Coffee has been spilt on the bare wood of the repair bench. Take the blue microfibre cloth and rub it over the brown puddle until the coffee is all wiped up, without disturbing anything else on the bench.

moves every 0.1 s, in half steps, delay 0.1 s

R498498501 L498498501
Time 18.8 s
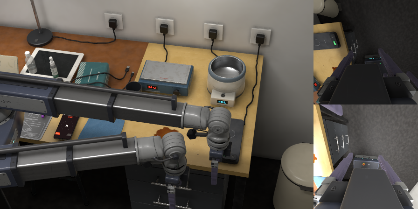C547 R498823454500600500478500402080e473760451 L531823476500600500478500402080e506760482

L488498507
L471498518500498500500
L446498535501496502500
L425496551501494502500
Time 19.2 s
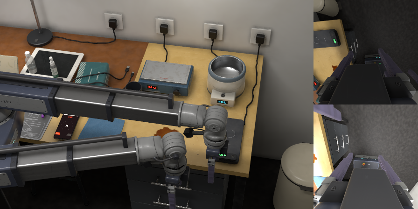C547 R498823454500600500478500402080e473760451 L525823480499600500479500402080e501760485

L409496562500492504500
L401496569501492506500
R499498498 L401496569501490511500
L401496569502490512500
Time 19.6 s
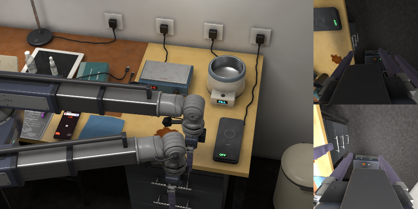C547 R498823454500600500478500402080e473760451 L506822493495600500485500401080e484760496

L398496568502490512500
L400494567502490512500
L399494570501488515500
L399492570502486517500
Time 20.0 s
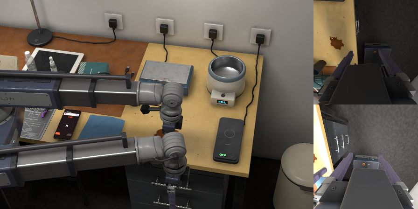C547 R498823454500600500478500402080e473760451 L488822505488599501492500400080e473760505

L399492570502484517500
L400490567501484515500
L401490569501484515500
L401490569500482516500
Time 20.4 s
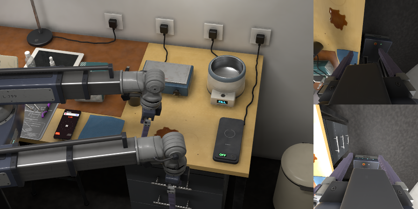C547 R498823454500600500478500402080e473760451 L465821521476597499504500400080e456760521

L401490569499480514500
L400490567500478513500
L398490568499476512500
L401490569498474510500
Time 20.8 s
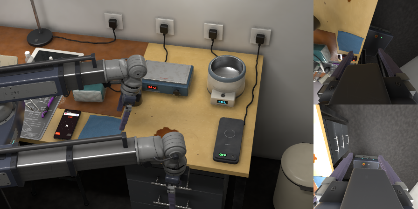C547 R498822454500600500478500402080e473760451 L448819533468595494518500402080e445760531

L402492568498474510500
L405492564499472507500
L418494555500474504500
L438496542501478502500
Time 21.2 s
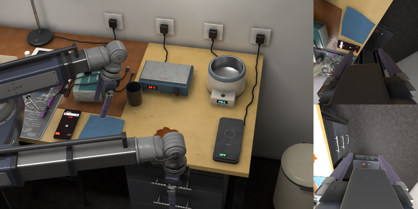C547 R498822454500600500478500402080e473760451 L426818548466593485538499408080e424760548

L463498524501488502500
hold
hold
hold
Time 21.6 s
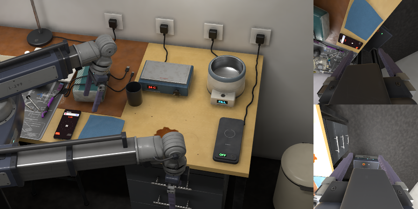C547 R498822454500600500478500402080e473760451 L421818551466592483543499410080e420760551

L500498500
hold
hold
hold
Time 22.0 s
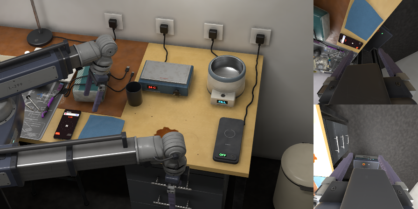C547 R498822454500600500478500402080e473760451 L422818552466592483543500410080e420760551

hold
hold
R499506498e500508500 L499506498e500508500
R499518498e500520500 L499518498e500520500
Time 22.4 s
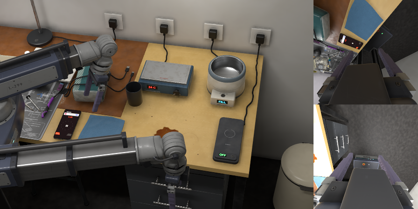C547 R498823454500600500478500402080e473760451 L422818552466592483543500410080e420760551

R499532498e500534500 L499532498e500534500
R500544500e500542500 L500544500e497542499
R500554500e500546500 L500554500e494546497
R500558500e500548500 L499558498e494548497
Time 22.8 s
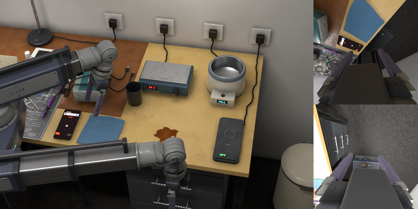C547 R498831454500600500478500402080e473768451 L422826552466593484543500410080e420768551

R499558498e500548500 L499556498e494548497
R499558498e500546500 L499556498e496546497
R499558498e500548500 L500554500e500548500
R500560500e500546500 L500556500e497546499
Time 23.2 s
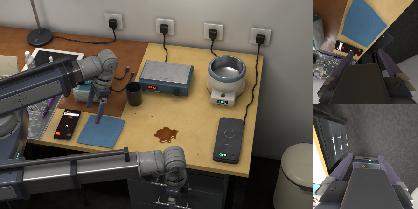C547 R498840454500600500478500402080e473776451 L421835551467593484543500410080e419776550

R500560500e500546500 L500556500e497546499
R500560500e500546500 L499556498e496546497
R499558498e500546500 L499554498e499546498
R499558498e498546501 L499554498e499546498
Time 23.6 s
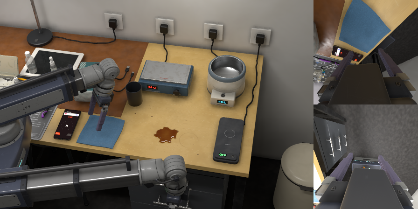C547 R498850454500600500478500402080e473786451 L421845551467593484543500410080e419786550

R499558498e500546500 L500554500e500546500
R500554500e500546500 L500550500e500546500
R500544500e500546500 L500542500e506546503
R500530500e500532500 L499526498e505532502
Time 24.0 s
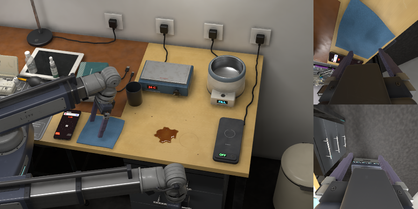C547 R498861454500600500478500402080e473798451 L422856552466593483543500410080e420798551

L499510498
hold
hold
hold
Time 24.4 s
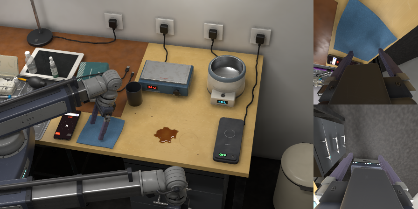C547 R498862454500600500478500402080e473800451 L421858551466592483543500410080e420800551

hold
hold
hold
hold
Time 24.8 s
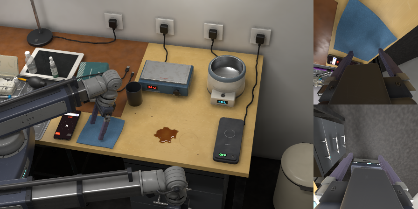C547 R498862454500600500478500402080e473800451 L421858551466592483543500410080e420800551

hold
hold
R499502498 L500502500
R499508498 L500508500
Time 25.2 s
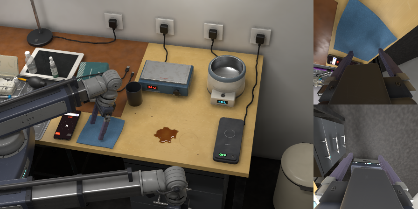C547 R498862454500600500478500402080e473800451 L422858551466592483543500410080e420800551

R499512498 L499512498
hold
hold
hold
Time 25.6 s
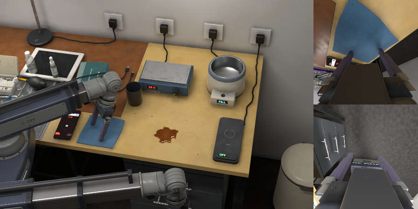C547 R498864454500600500478500402080e473802451 L421860551466592483543500410080e420802551

L500498500
hold
hold
L509502509503498496500
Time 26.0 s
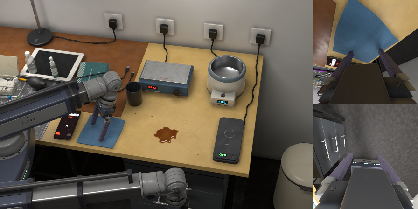C547 R498864454500600500478500402080e473802451 L422860551466592483543500410080e420802551

L517506516505496493500
L521508518506496490500
L519506515506498490460
L518506513504500491490
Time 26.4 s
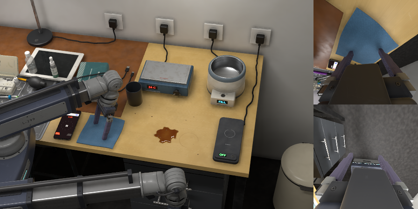C547 R498864454500600500478500402080e473802451 L425861554471595486545500411080e421802552

L515504508505500493490
L509502504502500495490
L505500502501500497490
L503500501502500499490
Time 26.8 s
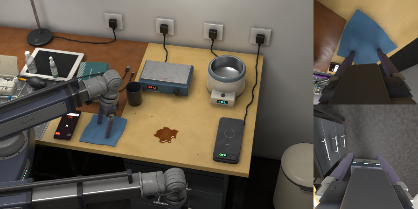C547 R498864454500600500478500402080e473801451 L427862556475596487545500411070e421801552

R500500500 L503500501502500499490
L501500502500500500490
hold
L500500500500500500490
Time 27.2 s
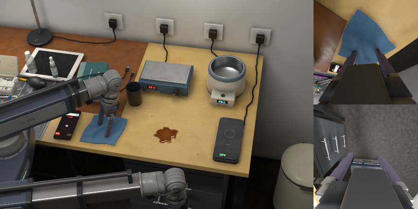C547 R498864454500600500478500402080e473801451 L427862556475596487545500411061e421801553

L500500500502500499490
L499500498502500499490
L499500498500500500490
L500500500500500500490
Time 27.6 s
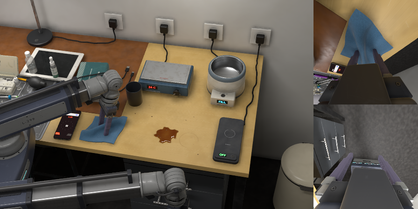C547 R498864454500600500478500402080e473801451 L427862556475596488545500411042e421801552

L500500500500500500490
L500500500500500500490
L500500500500500500490
L500500500500500500490
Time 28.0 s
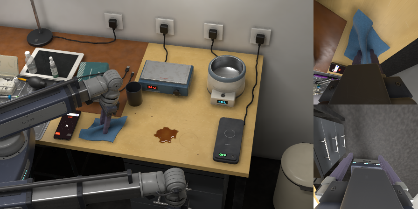C547 R498864454500600500478500402080e473802451 L427862556475596487545500411024e421802553

L499500498502500499490
L499500498502500499492
L499500498500500500493
L500500500
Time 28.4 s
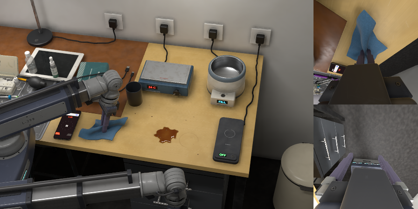C547 R498864454500600500478500402080e473801451 L427862556475596488545501411008e421801552

hold
hold
hold
hold
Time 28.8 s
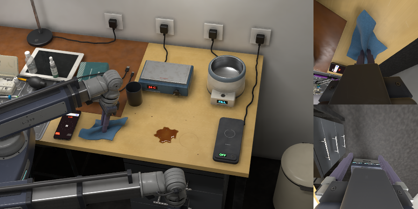C547 R498864454500600500478500402080e473802451 L427862556475596488545500411008e421802552

R500496500 L500496500
R500486500e500486500 L500486500e497486499
R500478500e500478500 L500478500e497478499
R500478500e500480500 L499478498e497480499
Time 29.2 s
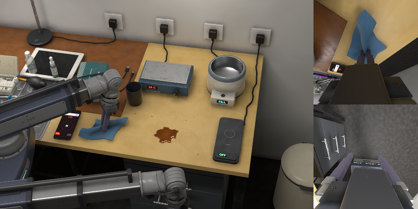C547 R498863454500600500478500402080e473801451 L428860556475596488545500411007e421801552

hold
hold
hold
hold
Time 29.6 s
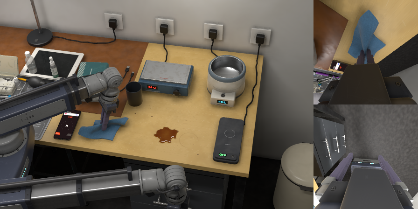C547 R498861454500600500478500402080e473798451 L428858556475596488545500411007e421798552

hold
hold
hold
hold
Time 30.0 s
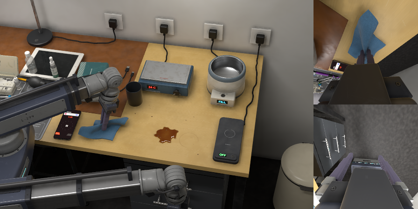C547 R498861454500600500478500402080e473798451 L428858556475596488545500411007e421798552

L520498494500504500500
L542498489499508498500
L569500481501514497500
L587502476503516494500
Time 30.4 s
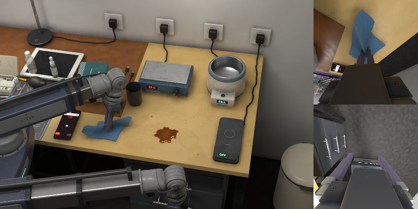C547 R498861454500600500478500402080e473798451 L435859554475596489541500409007e428798551

L600506474505518488500
L601508473506516481500
L601508473506516477500
L600506471506514474500
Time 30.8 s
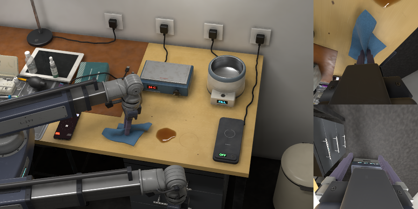C547 R498861454500600500478500402080e473798451 L456860549485599495529500404007e441798544

L597504473506512477500
L592500476505510479500
L588500478503510485500
L582498479502510490500
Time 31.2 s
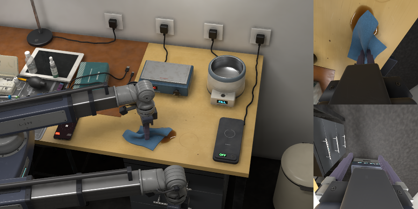C547 R498861454500600500478500402080e473798451 L475861544498600500522500402007e451798539

L579498478500508496500
L578498481499506498500
L578498493500504500500
L574498511
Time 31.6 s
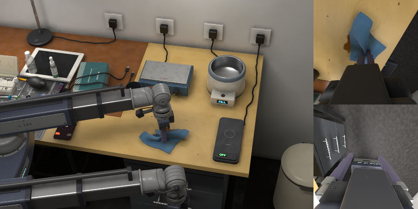C547 R498861454500600500478500402080e473798451 L491861541500600500517500402007e466798537

L564498534500496500500
L547498554499490498500
L521498570499488498500
L497498574502488499500
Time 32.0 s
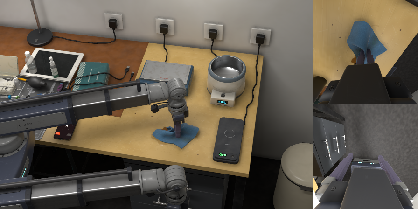C547 R498861454500600500478500402080e473798451 L501861551500600499522499402007e477798545

L468498567502486499500
L446498551500488500500
L429498524500492500500
L425498499
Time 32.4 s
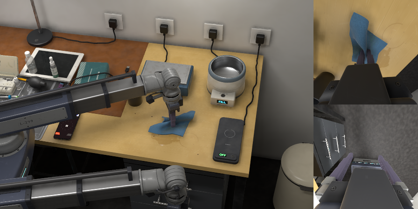C547 R498861454500600500478500402080e473798451 L492861561500600499530499405007e468798554

L430498471
L444498450500506500500
L468498431500512500500
L494498424500514500500
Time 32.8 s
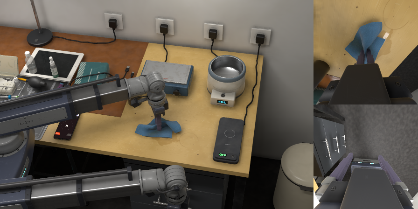C547 R498861454500600500478500402080e473798451 L481861555500600500528500404007e458798549

L524498430500514500500
L547498443500514500500
L565498465500510500500
L572498491
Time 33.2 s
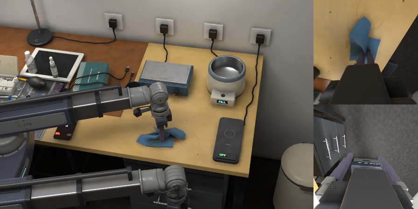C547 R498861454500600500478500402080e473798451 L487861542500600500518500402007e460798538

L569498522500498500500
L556498545500494500500
L530498565500490500500
L503498573500488500500
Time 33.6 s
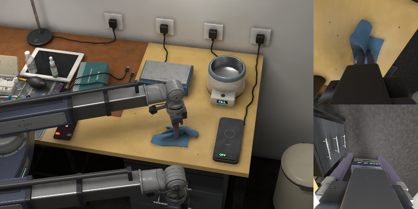C547 R498861454500600500478500402080e473798451 L500861547500600500520500402007e474798540

L471498565499486498500
L447498546499488498500
L431496519
L428498488
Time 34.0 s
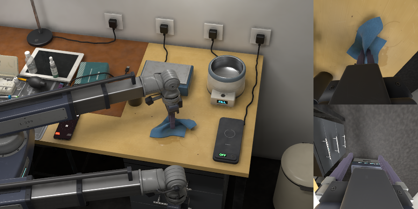C547 R498861454500600500478500402080e473798451 L492861559501600499529499404007e467798552

L447498456503506501500
L473498437503510501500
L512498437500512500500
L543498452498510501500
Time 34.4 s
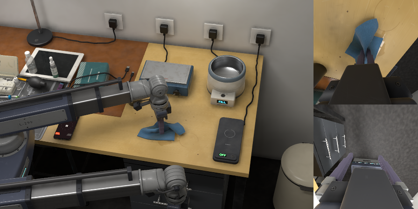C547 R498861454500600500478500402080e473798451 L486861549501600500523500403007e461798543

L559498491
L551498527500498500500
L513498550500492500500
L472498549500488500500
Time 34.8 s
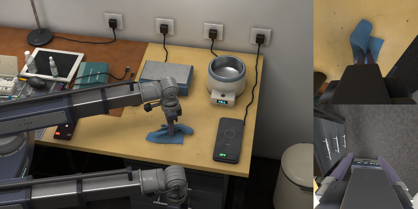C547 R498861454500600500478500402080e473798451 L494861552500600500523500403007e470798546

L437496531500490500500
L422498510502494499500
L416498499502496499500
L415498498500494500500
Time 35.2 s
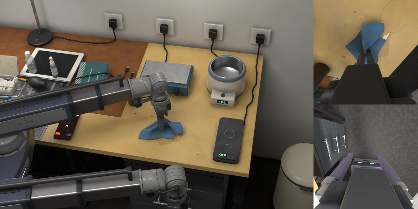C547 R498861454500600500478500402080e473798451 L482861555500600500528500404007e460798549

L409498499499494503500
L400498499498494505500
L395496499496492514500
L393496498492492520500
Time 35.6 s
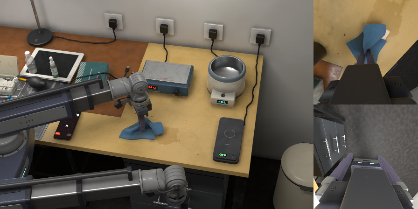C547 R498861454500600500478500402080e473798451 L463861555498600499532500405007e443798548

L395492499492490523500
L395490499493490524500
L397488498492488523500
L400488499492488520500
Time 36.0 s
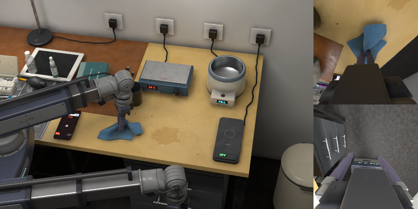C547 R498861454500600500478500402080e473798451 L442860555483598493539500408007e431798550

L416490499495490512500
L440494498497492506500
L467496497
hold
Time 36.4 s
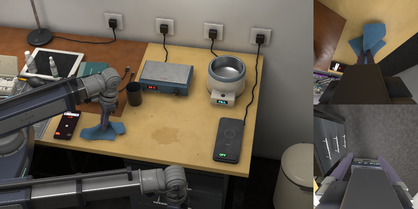C547 R498861454500600500478500402080e473798451 L427859555477596487545499411007e420798551

L498498501501500502500
L500498500
hold
hold
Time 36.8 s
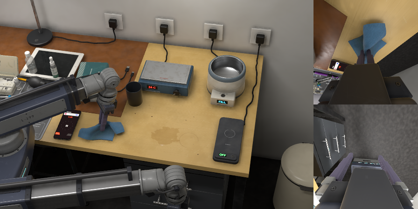C547 R498861454500600500478500402080e473798451 L426859555476596488545500411007e419798551

R499502498 L499500498
R499508498e500510500 L499508498e500510500
R499512498e500514500 L500512500e500514500
R500508500e500510500 L500508500e500510500
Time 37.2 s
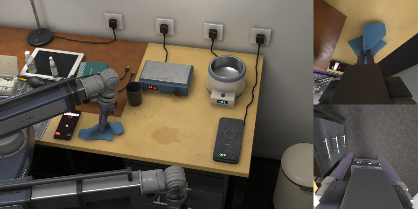C547 R498862454500600500478500402080e473799451 L426860555476596488545500411007e419799551

R500502500
hold
hold
L499498498500500500540
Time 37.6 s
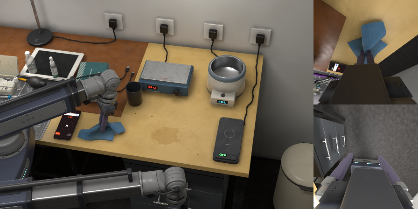C547 R498863454500600500478500402080e473800451 L426861555476596488545500411007e419800551

L499498498500500500540
L500498500500500500540
L500500500500500500540
L500500500500500500540
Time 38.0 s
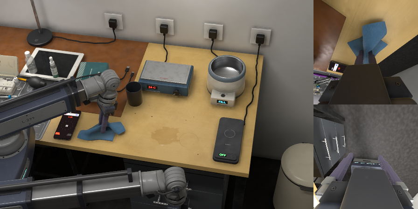C547 R498863454500600500478500402080e473800451 L426861555476596488545500411024e419800552

L499500498500500500540
L499498498500500500540
L499500498500500500538
hold
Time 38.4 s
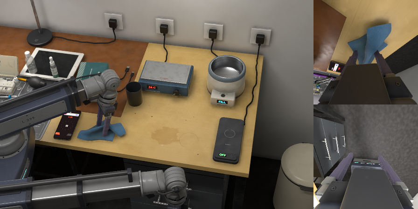C547 R498863454500600500478500402080e473800451 L426861555476596488545500411060e419800551

hold
hold
hold
hold
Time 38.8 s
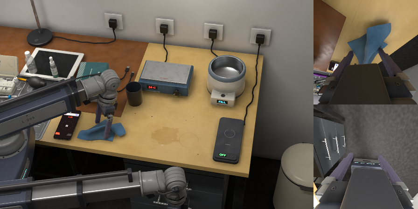C547 R498863454500600500478500402080e473800451 L426861555476596488545500411080e419800551

hold
R499496498 L500496500
R499488498e500490500 L500488500e499490498
R500472500e500474500 L499472498e499474498
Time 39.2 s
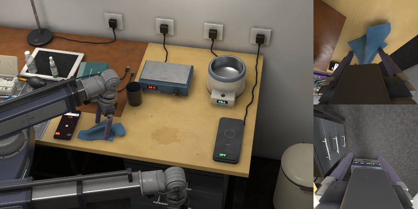C547 R498863454500600500478500402080e473800451 L426860555476596488545500411080e419800551

R500456500e500460500 L499456498e500460500
R500442500e500452500 L499442498e503452501
R499436498e500452500 L500436500e506452503
R499438498e500454500 L500440500e504454503
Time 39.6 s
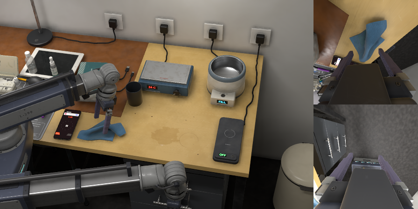C547 R498853454500600500478500402080e473790451 L426851555475596487545500411080e419790552

R499438498e500452500 L500440500e500452500
R500438500e500454500 L499440498e500454500
R500438500e500454500 L499440498e500454500
R500438500e500452500 L499442498e500452500
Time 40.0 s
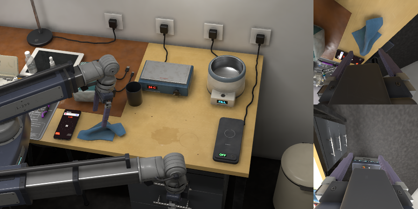C547 R498844454500600500478500402080e473783451 L426842555474596487545500411080e420783552

R499446498e498454501 L499448498e496454497
R499458498e498460501 L500460500e494460497
L500478500
hold
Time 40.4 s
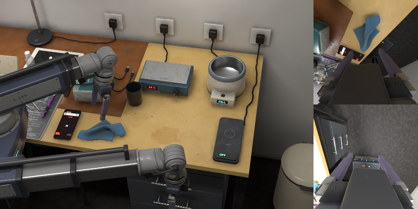C547 R498835454500600500478500402080e473773451 L426833555476596488545500411080e419773551

hold
hold
hold
hold
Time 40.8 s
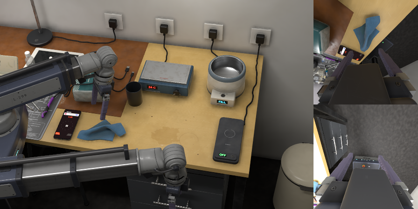C547 R498836454500600500478500402080e473773451 L426833555476596488545500411080e419773552

hold
hold
hold
hold
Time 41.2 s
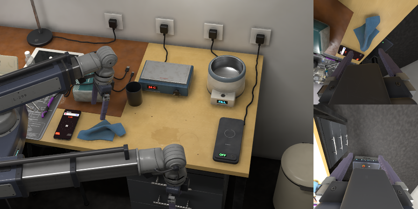C547 R498836454500600500478500402080e473773451 L426833555476596488545500411080e419773552

hold
hold
hold
hold
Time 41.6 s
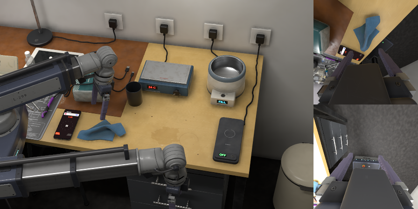C547 R498836454500600500478500402080e473773451 L426833555476596488545500411080e419773552

hold
hold
hold
hold
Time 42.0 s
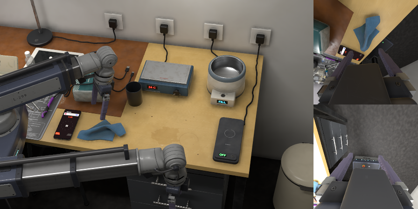C547 R498836454500600500478500402080e473773451 L426833555476596488545500411080e419773552

done
